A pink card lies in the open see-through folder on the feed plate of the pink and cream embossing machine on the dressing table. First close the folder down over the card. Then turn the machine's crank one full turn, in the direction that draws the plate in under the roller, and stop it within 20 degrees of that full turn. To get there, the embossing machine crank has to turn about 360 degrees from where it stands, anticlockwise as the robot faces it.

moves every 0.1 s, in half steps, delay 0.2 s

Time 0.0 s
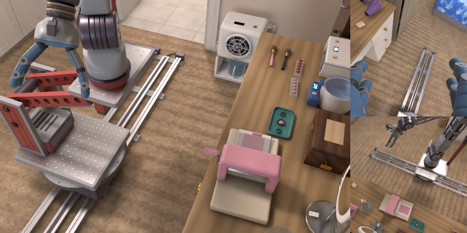C550 R429630379481575436404473497126t518426647i518574647m482574647r482426647e434562510

hold
R509504486500490508500
R521508467499476520500
R534514449499464530500
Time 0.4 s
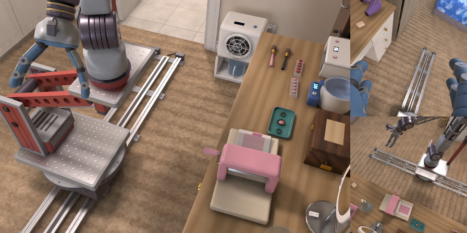C550 R429630379481575436404473496126t518426647i518574647m482574647r482426647e434562510

R544518442499456536500
R556522440499452538500
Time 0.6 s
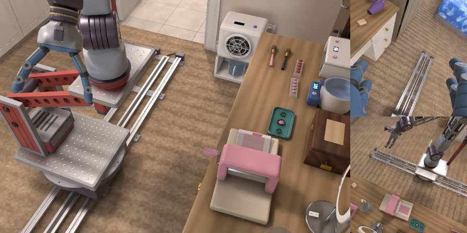C550 R432631374482573434407465487126t518426647i518574647m482574647r482426647e433561508

R564524444499450536500
R570526449497450534500
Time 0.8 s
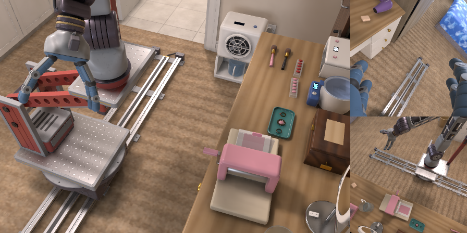C550 R437633368483570431416453473126t518426647i518574647m482574647r482426647e433560502

R576528453497448534500
R584532457497448532500
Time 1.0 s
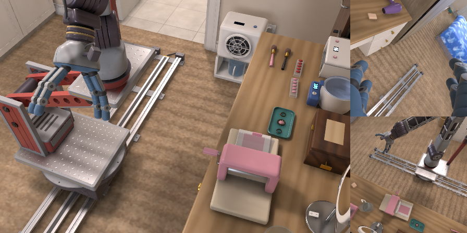C550 R444635363487568428429443459126t518426647i518574647m482574647r482426647e434559496

R588534463497446530500
R593538472497446528500
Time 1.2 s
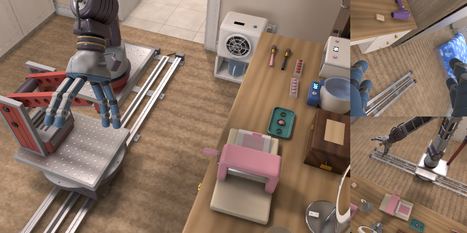C550 R452638358492566425444435448126t518426647i518574647m482574647r482426647e435559490

R597538478497444526500
R601542486497444526500
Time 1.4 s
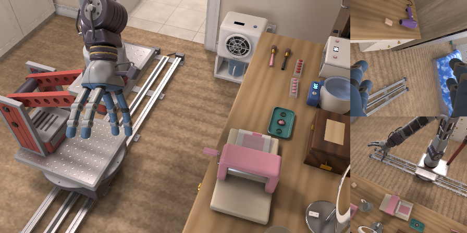C550 R461641354499565424462429440126t518426647i518574647m482574647r482426647e436559484

R602546492497444524500
R606550502497444522500
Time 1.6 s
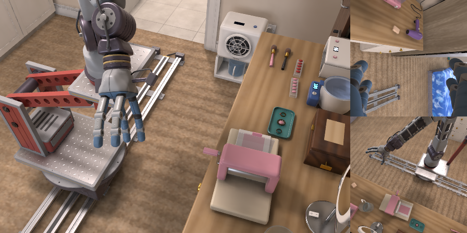C550 R472645352508564424481426435126t518426647i518574647m482574647r482426647e438559479

R608550510499442520500
R605552520499442518500
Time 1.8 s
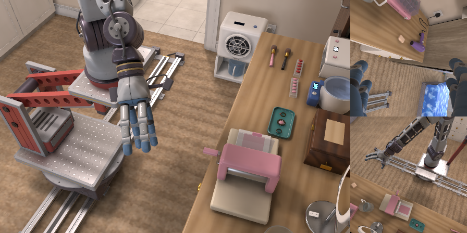C550 R483650352517565426501425434126t518426647i518574647m482574647r482426647e440559474

R605556528499440518500
R603560538501440516500
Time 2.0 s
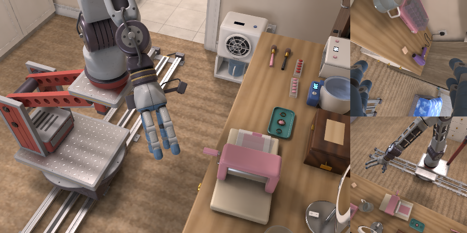C550 R494655354527566430519425437126t518426647i518574647m482574647r482426647e443560469

R598562548501440516500
R594562558503440514500
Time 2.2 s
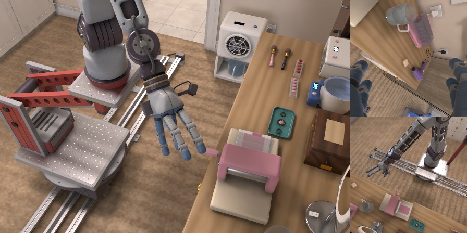C550 R505661357536568436537427443126t518426647i518574647m482574647r482426647e446561465

R589564566504440512500
R581564573506440512500
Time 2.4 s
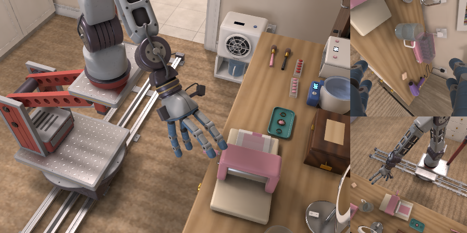C550 R515667363545571445552429452126t518426647i518574647m482574647r482426647e450562461

R575564581506440510500
R567564589508440510500
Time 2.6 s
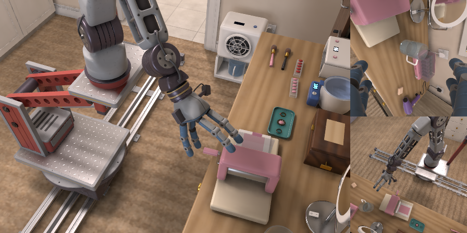C550 R524674370552573456564433463126t518426647i518574647m482574647r482426647e453564457

R560566594510440510500
R548562594510442510500
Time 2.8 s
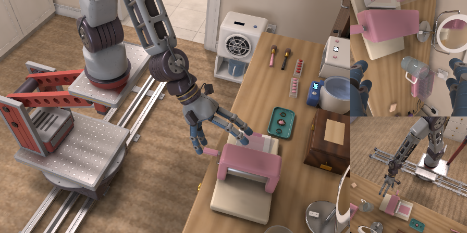C550 R531680379557576469573436476126t518426647i518574647m482574647r482426647e457566454

R537556588510448508500
R522538563508462504500
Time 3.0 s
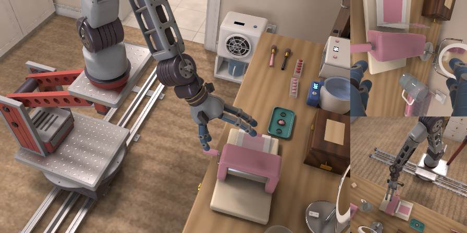C550 R537687389559579484579440490126t518426647i518574647m482574647r482426647e461568451

R511518530
hold
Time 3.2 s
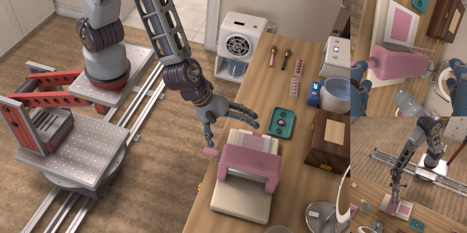C550 R540691396558581494581442500126t518426647i518574647m482574647r482426647e465569449

hold
hold
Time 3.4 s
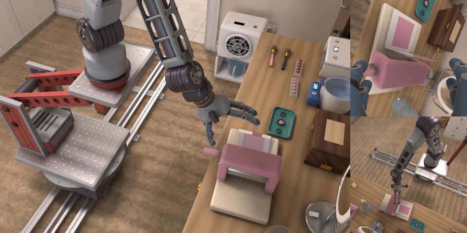C550 R541694400558581500581442505126t518426647i518574647m482574647r482426647e466570448

hold
hold
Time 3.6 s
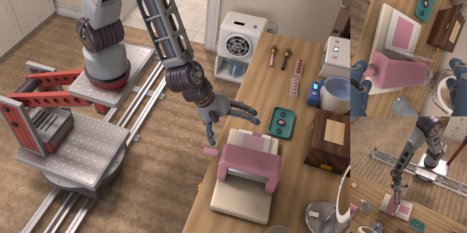C550 R541694400558581500581442505126t518426647i518574647m482574647r482426647e466570448

Rt500508503i500496502m500496502r500504502
Rt500537510i500481507m500481507r500519507
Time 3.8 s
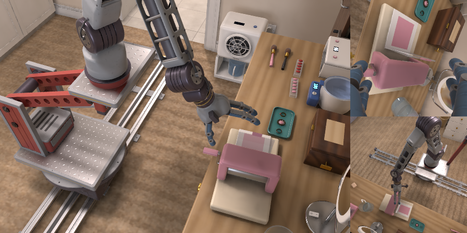C550 R541694400558581500581442505126t518426647i518574647m482574647r482426647e466570448

Rt500569507i500458510m500458510r500542510
Rt500592490i500446508m500446508r500554508
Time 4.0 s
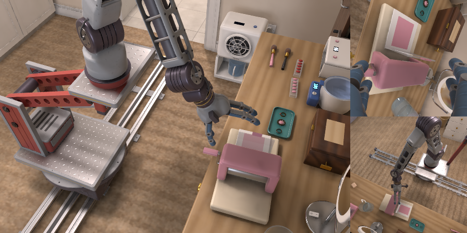C550 R541694400558581500581442505126t518430648i518572647m482572647r482428647e466570448

Rt500580476i500450502m500450502r500550502
Rt500548478i500468499m500468499r500532499
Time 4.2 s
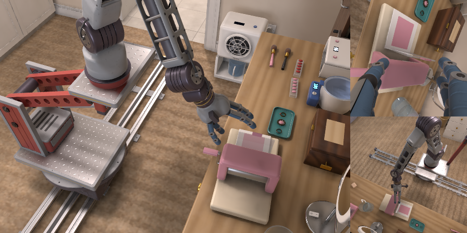C550 R541694400558581500581442505060t518474657i518550655m482550655r482450655e466570448

Ri500491499m500491499r500509499
Rt499514490i500490500m500497499r500503499
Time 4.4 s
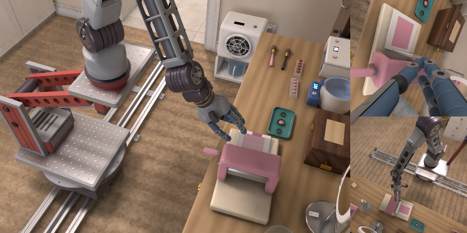C550 R541694400558581500581442505000t518519646i518528658m482519657r482481657e466570448

Rt495504495i500477490m500496492r500504492
Rt488488502i500475473m500493475r500507475
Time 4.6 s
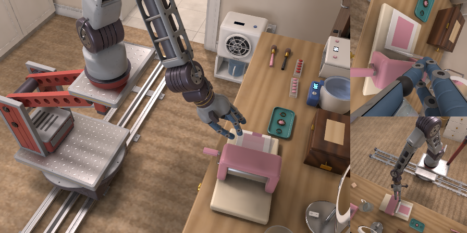C550 R541694400558581500581442505000t518523644i518532658m482513656r482487656e466570448

Rt485483501i500477456m500499458r500501458
Rt487481501i500486459m500504463r500496463
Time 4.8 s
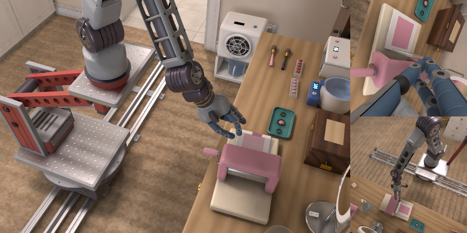C550 R541694400558581500581442505000t516520645i518528657m482508652r482492652e466570448

Rt494486501i500495472m500502475r500498475
Rt496492500i500504488m500502489r500498489
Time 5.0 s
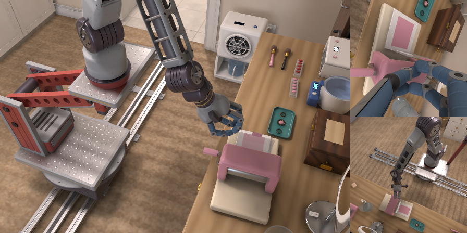C550 R541694400558581500581442505000t505509646i518510630m482506627r482494627e466570448

Rt498497500m500502495r500498495
Ri500501496
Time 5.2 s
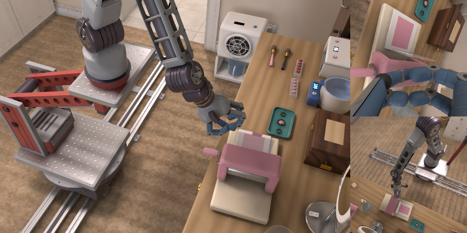C550 R541694400558581500581442505000t502502646i518509615m482509613r482491613e466570448

R520506495m500502499r500498499
R553518486t500500501
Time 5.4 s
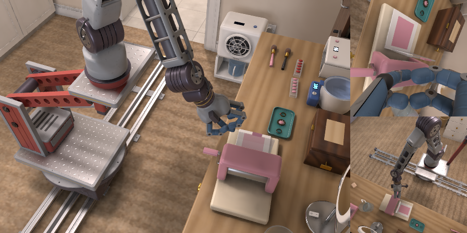C550 R541694400558581500581442505000t500499646i518512610m482509609r482491609e466570448

R567534483500502502500
R557548486t500502500i500499500
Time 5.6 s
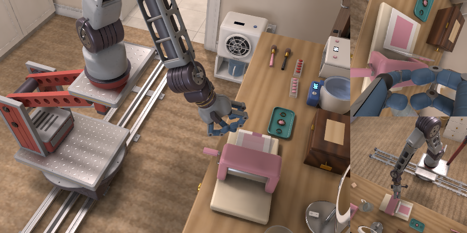C550 R544694399558581500581442505000t500499646i518512609m482511608r482489608e467571447

R534550491t500501500
R518546495
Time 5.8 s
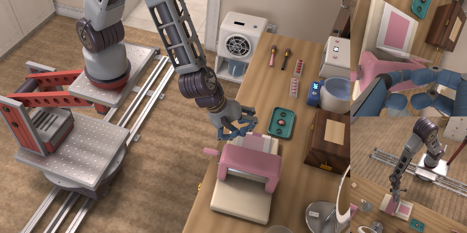C550 R551698398557582499582443505000t500499647i518512609m482511608r482489608e472574444

R508528504
R507514518
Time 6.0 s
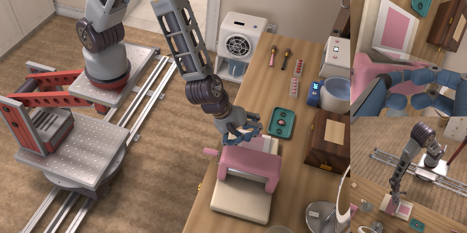C550 R554704397557582500582443505000t500500646i518511609m482511608r482489608e477578441

R509504532
R514504543
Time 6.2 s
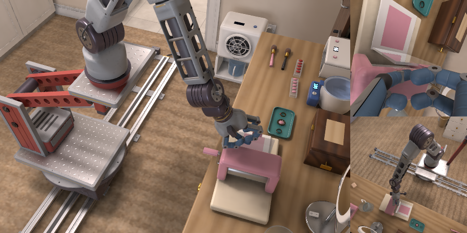C550 R554706398557582499582443504000t500500647i518511609m482511608r482489608e479579439

R516508549
R518514555
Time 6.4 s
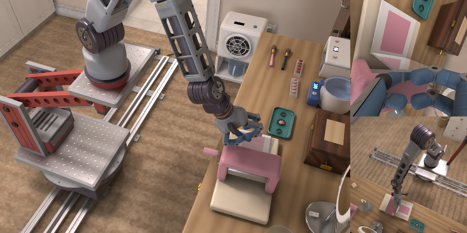C550 R555707401557582499582443504000t500500647i518511609m482511608r482489608e480579441

R520522557
R520530557
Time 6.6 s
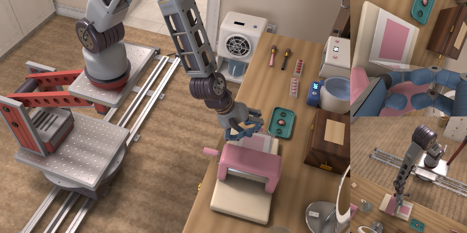C550 R557708406557582499582443504000t500500647i518511609m482511608r482489608e481579443

R518536553
R516542551
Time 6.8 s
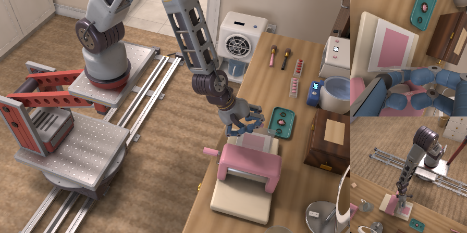C550 R558709411557582499582443504000t500500647i518511609m482511608r482489608e483579445

R514550545
R513554539
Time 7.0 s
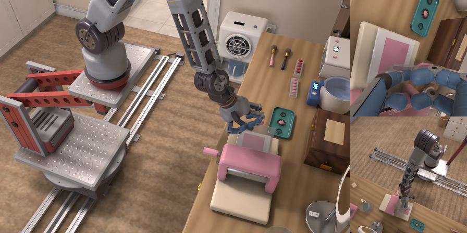C550 R561714417557582499582443504000t500500647i518511609m482511608r482489608e486580446

R509556528
R507552520
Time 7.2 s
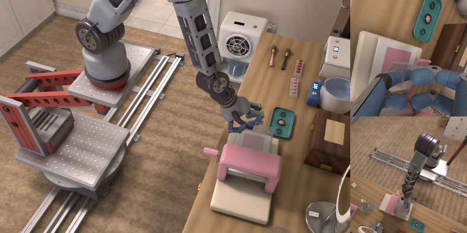C550 R562719422557582499582443505000t500500647i518511609m482511608r482489608e490582447

R503546514
R502540510
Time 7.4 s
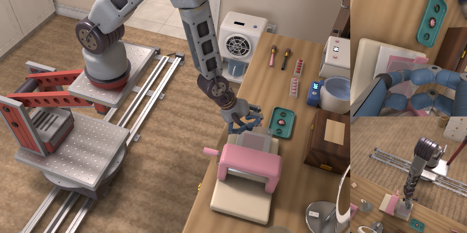C550 R563725425557582499582443505000t500500647i518511609m482511608r482489608e495586446

R502534506
R502526502
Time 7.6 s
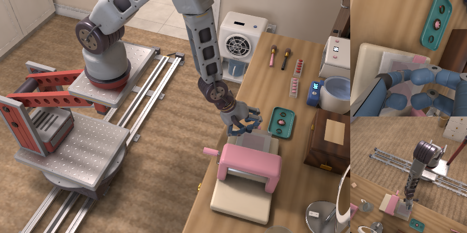C550 R563729426557582499582443505000t500500647i518511609m482511608r482489608e498589445

R500516500
hold
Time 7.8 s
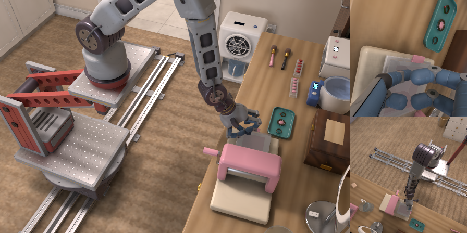C550 R563732427557582499582443505000t500500647i518511609m482511608r482489608e501591444

hold
R498496500
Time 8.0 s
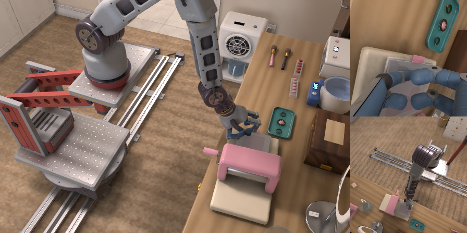C550 R563733427557582499582443505000t500501646i518511609m482511608r482489608e502593444

R480466499500500498500t500498501
R458434496
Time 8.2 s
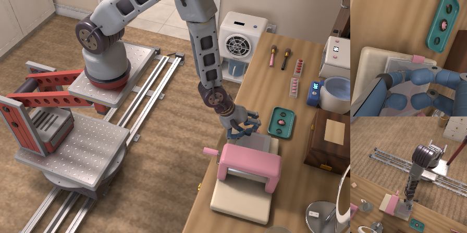C550 R563734427558582499582443505000t500502646i518511609m482511608r482489608e502593444

R438420488500500496500
R429432477498500496500
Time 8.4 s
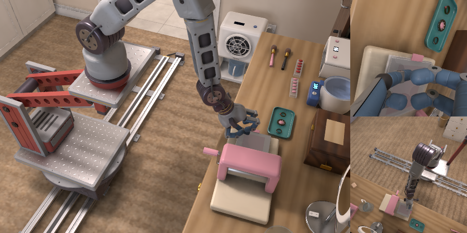C550 R561729426558581499581442505000t500500647i518511609m482511608r482489608e500591444

R421444467
R417450463
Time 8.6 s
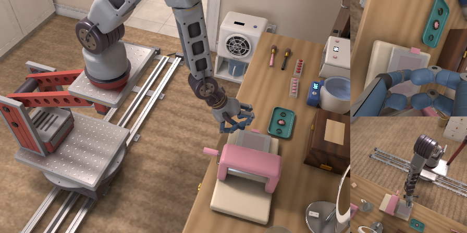C550 R554721425559581499580441505000t500500647i518511609m482511608r482489608e492584446

R417452461500502498500
R418454457
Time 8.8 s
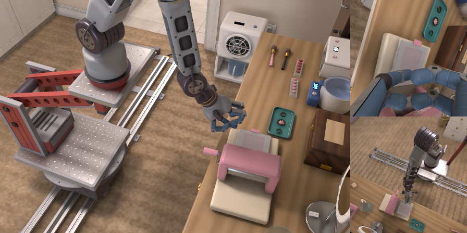C550 R546716421560580498580440505000t500500647i518511609m482511608r482489608e484579446

R424466445500500498500
R433478431498500498500
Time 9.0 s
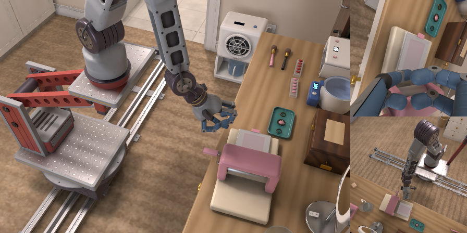C550 R538711417561579498579439504000t500500647i518511609m482511608r482489608e476575445

R445494418
R455504410
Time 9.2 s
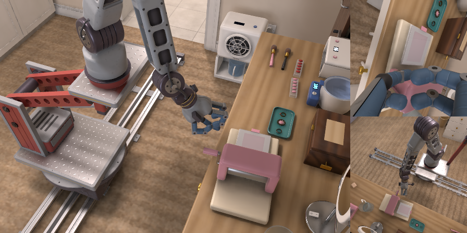C550 R530708411562579498579439505000t500500647i518511609m482511608r482489608e469573445

R462512408500500498500
R467510421
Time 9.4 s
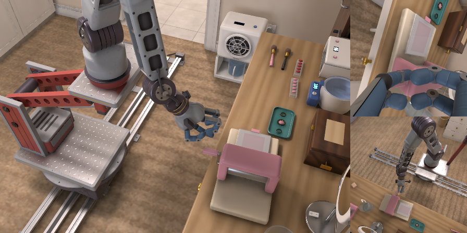C550 R525707403562578497578438505000t500500647i518511609m482511608r482489608e465573441

R480506451
R493500482
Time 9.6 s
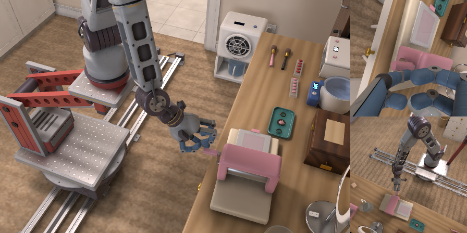C550 R521708394563578498578437505000t500500647i518511609m482511608r482489608e463575435

hold
hold
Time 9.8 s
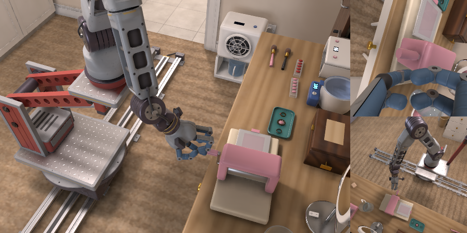C550 R520709390563578498578437505000t500500647i518511609m482511608r482489608e461577432

hold
R506518500
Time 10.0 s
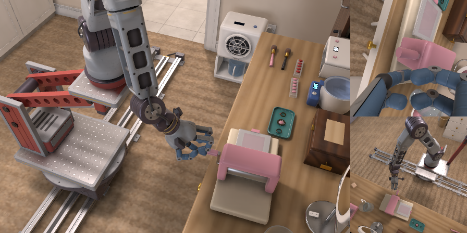C550 R520709389563578498578437505000t500500647i518511609m482511608r482489608e461577432

R512536498
R514540499
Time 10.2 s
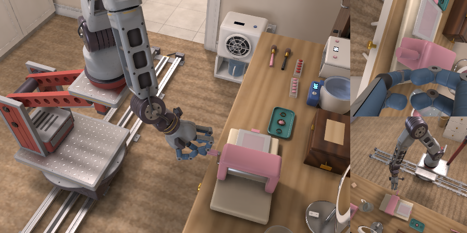C550 R520709389563578497578437505000t500500647i518511609m482511608r482489608e461577432

R510530502500502500500
R508518510
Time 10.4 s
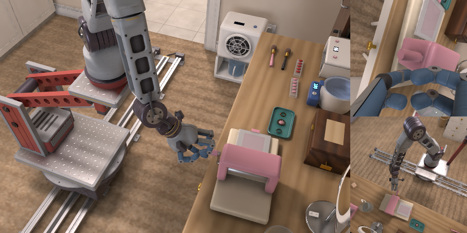C550 R521713389563578497578437505000t500500647i518511609m482511608r482489608e463579429

R507508516
R507498522
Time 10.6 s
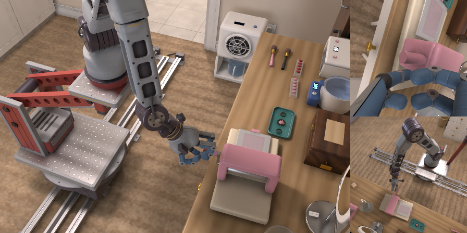C550 R522716390563578497578438504000t500500647i518511609m482511608r482489608e465581427

R507494524
R509496530
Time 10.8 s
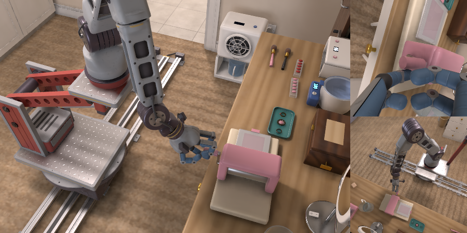C550 R523716391563578497578437504000t500500647i518511609m482511608r482489608e466581427

R511500534t501501500
R514508541
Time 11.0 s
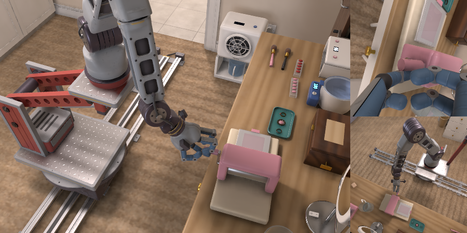C550 R524715394563578497578437504000t500499647i518511609m482511608r482489608e466580429

R514516543t501502500
R514526541
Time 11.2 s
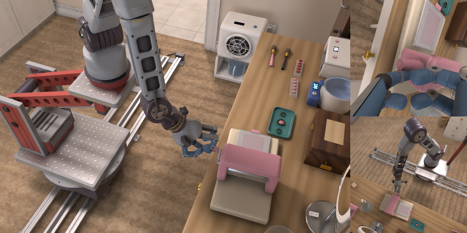C550 R525716397563578497578438504000t500499647i518511609m482511608r482489608e467580430

R511532536
R509540528
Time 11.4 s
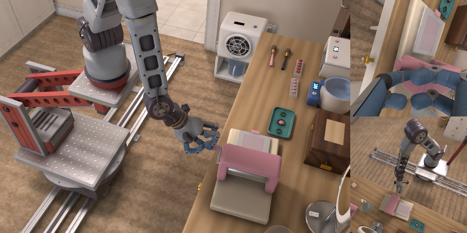C550 R526717402563578497578438504000t499500647i518511609m482511608r482489608e469580431

R507544522
R506548512
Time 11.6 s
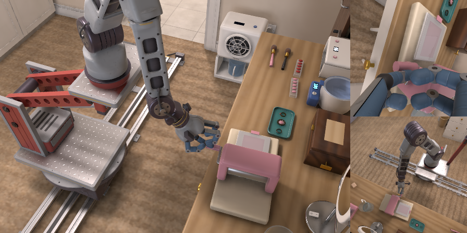C550 R527721405563578497578438504000t500502646i518511609m482511608r482489608e472581431

R502548504t501497501
R498548494
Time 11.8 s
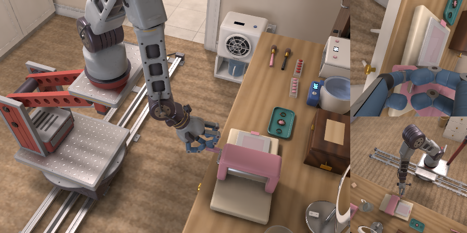C550 R528725407563578497578437504000t500503646i518511609m482511608r482489608e475584429

R495546486t501495501
R491542478t500495502
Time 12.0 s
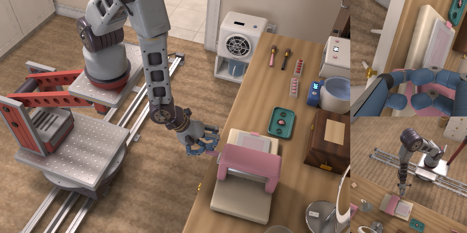C550 R528730407563578497578438504000t501504645i518511609m482511608r482489608e478588426

R489538470t500494503
R487530463t499495502
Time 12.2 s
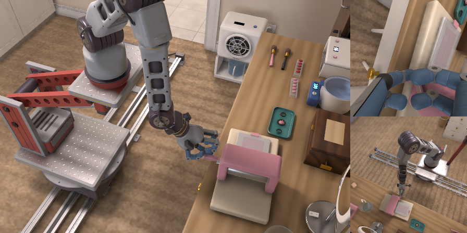C550 R527734406563578497578437504000t501503645i518511609m482511608r482489608e479592422

R488522459t499495502
R486512455
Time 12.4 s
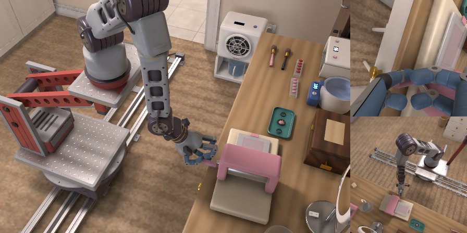C550 R526738402563578497578437504000t501501647i518511609m482511608r482489608e479595418

R486504453t499497501
R484494453
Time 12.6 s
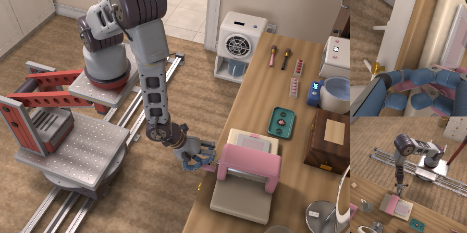C550 R525740400563578497578437504000t501500647i518511609m482511608r482489608e478598415

R486486453t499499500
R486474457t498500499
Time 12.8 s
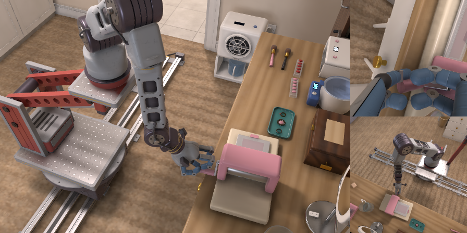C550 R524740395563578497578437504000t501498648i518511609m482511608r482489608e476599413

R489468464t498502499
R491460472t498502499
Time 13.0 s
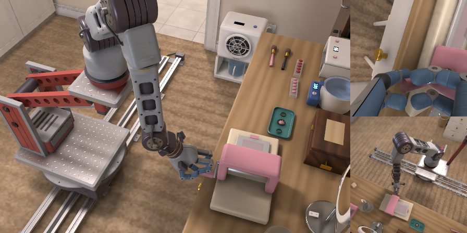C550 R522739389563578497578437504000t501496648i518511609m482511608r482489608e474598412

R495454478t499503499
R497450486
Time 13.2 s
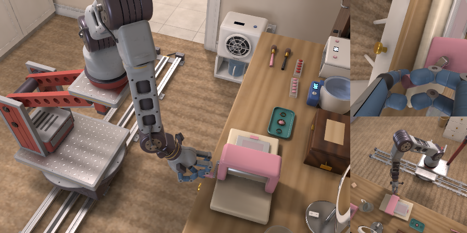C550 R521736386563578497578437504000t500495648i518511609m482511608r482489608e471597412

R500448494t500505498
R504450504
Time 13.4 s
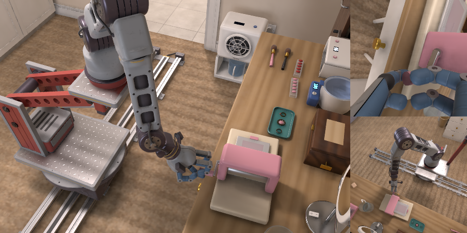C550 R520732385563578497578437504000t499494649i518511609m482511608r482489608e469594414

R505452514
R509456522
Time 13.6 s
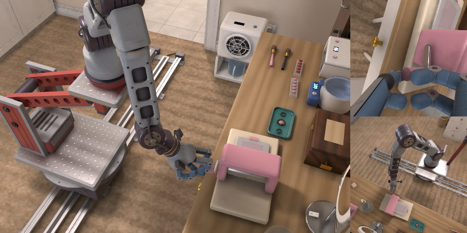C550 R520726384563578497578437504000t499495648i518511609m482511608r482489608e467590416

R511460528t501503498
R511472530t501503498
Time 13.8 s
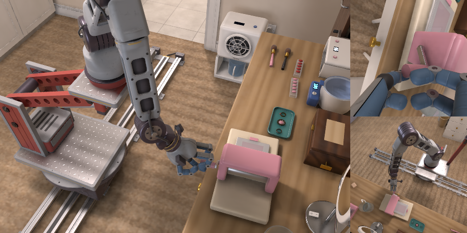C550 R521722385563578497578437504000t499496648i518511609m482511608r482489608e466587420

R509480526t501503498
R507490520t501504498
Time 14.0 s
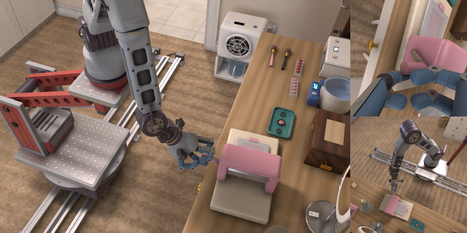C550 R521719387563578497578438504000t499496648i518511609m482511608r482489608e466584424

R505494514t501505498
Rt501506498
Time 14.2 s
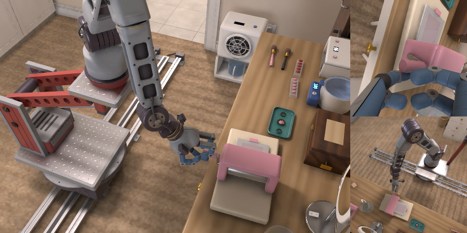C550 R523716391563578497578438504000t500497647i518511609m482511608r482489608e466582427

hold
hold
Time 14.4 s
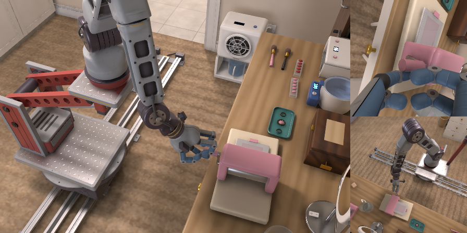C550 R523716392563578497578438504000t500499646i518511609m482511608r482489608e466581428

R478468497t501504499
R458436494t501504499
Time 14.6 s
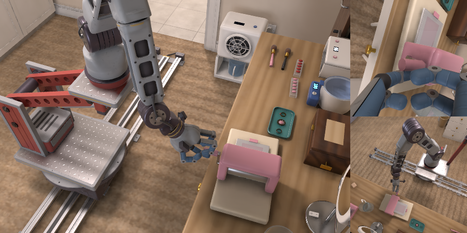C550 R523716392563578497578438504000t500501645i518511609m482511608r482489608e466581428

R450412496500498502500t500500501
R460414502502498504500t499497502
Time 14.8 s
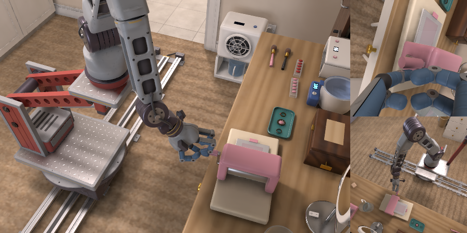C550 R520712392563578497578437504000t501503645i518511609m482511608r482489608e465580429

R462410507502500504500
R466416507502500504500
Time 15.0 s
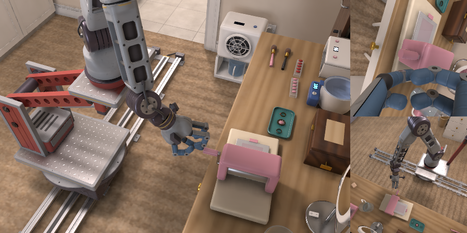C550 R517706391562578497578438505000t501504645i518511609m482511608r482489608e459574435

R476446503t500499500
R492480500t500499500
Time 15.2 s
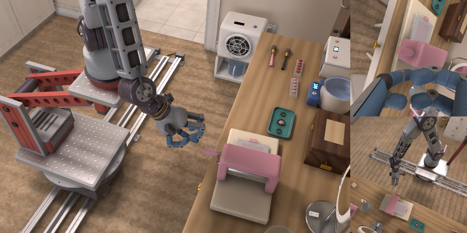C550 R513697392561579498579439504000t500501646i518511609m482511608r482489608e454569443

R500500498
hold
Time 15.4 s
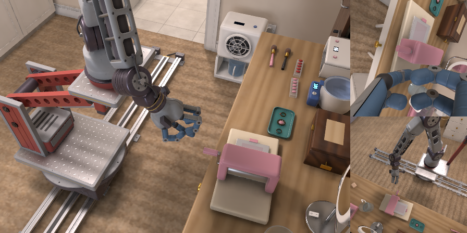C550 R510690392560580498580440504000t500501647i518511609m482511608r482489608e450566449

hold
Rt501496502i500501504m500501504r500499504
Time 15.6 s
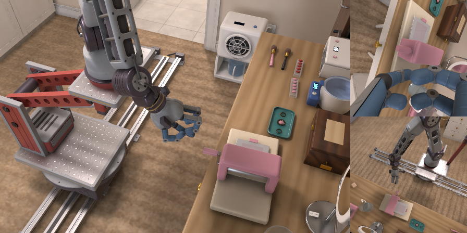C550 R510690392560580498580440504000t500500647i518511609m482511608r482489608e450566449

Rt505478507i500510521m500510521r500490521
Rt511453507i500534537m500534537r500466537
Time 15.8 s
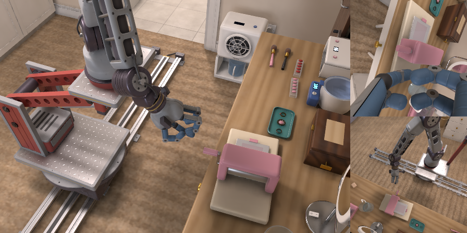C550 R510690392560580498580440504000t500500647i518511609m482511608r482489608e450566449

Rt515439500i500550533m500550534r500450534
Rt511451495i500553517m500553518r500447518
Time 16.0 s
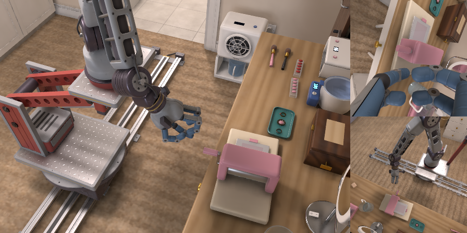C550 R510690392560580498580440504002t501494649i518512615m482512614r482488614e450566449

Rt506469492i500535503
Rt504485496i500518499m500517499r500483499
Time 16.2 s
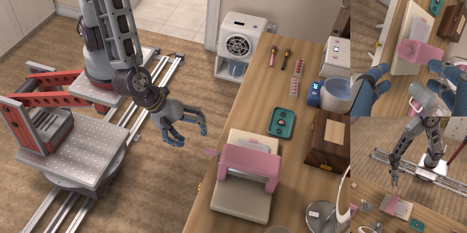C550 R510690392560580498580440504084t513448653i518548647m482548647r482452647e450566449

Rt503493498m500506499r500494499
hold
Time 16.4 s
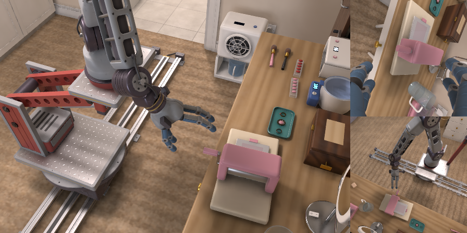C550 R510690392560580498580440504119t515433649i518568647m482568648r482432648e450566449

hold
hold
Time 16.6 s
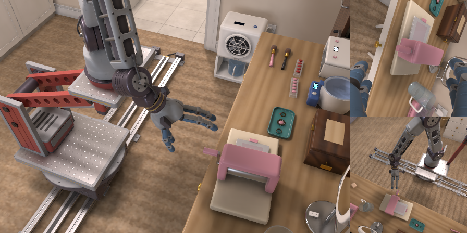C550 R510690392560580498580440504126t518426647i518574647m482574647r482426647e450566449

hold
hold
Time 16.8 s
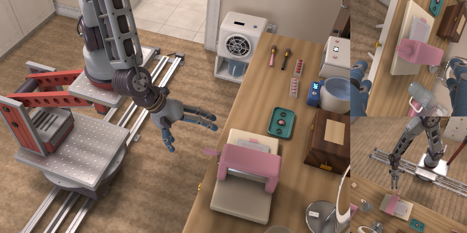C550 R510690392560580498580440504126t518426647i518574647m482574647r482426647e450566449

hold
hold
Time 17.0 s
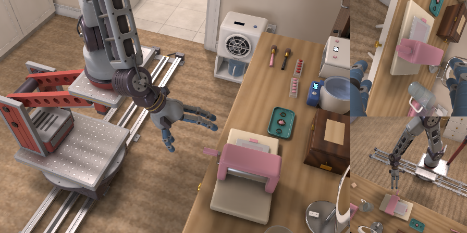C550 R510690392560580498580440504126t518426647i518574647m482574647r482426647e450566449

hold
hold
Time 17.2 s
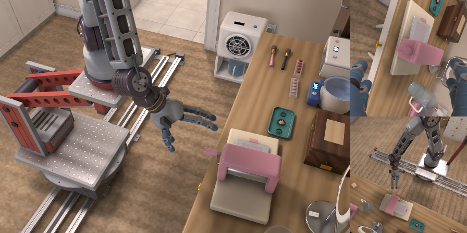C550 R510690392560580498580440504126t518426647i518574647m482574647r482426647e450566449

hold
hold
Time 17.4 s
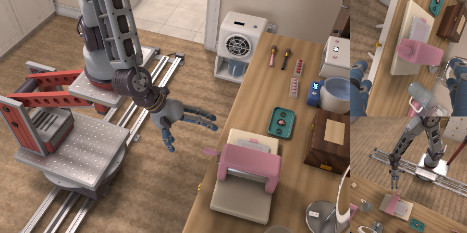C550 R510690392560580498580440504126t518426647i518574647m482574647r482426647e450566449

hold
hold
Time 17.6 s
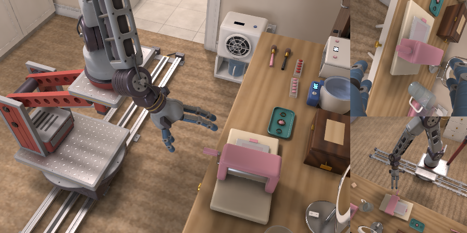C550 R510690392560580498580440504126t518426647i518574647m482574647r482426647e450566449

hold
hold
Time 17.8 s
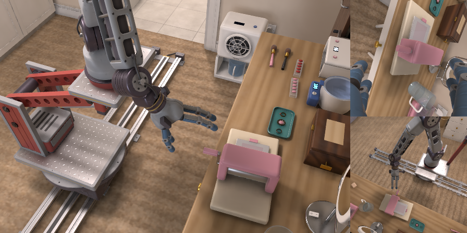C550 R510690392560580498580440504126t518426647i518574647m482574647r482426647e450566449

done
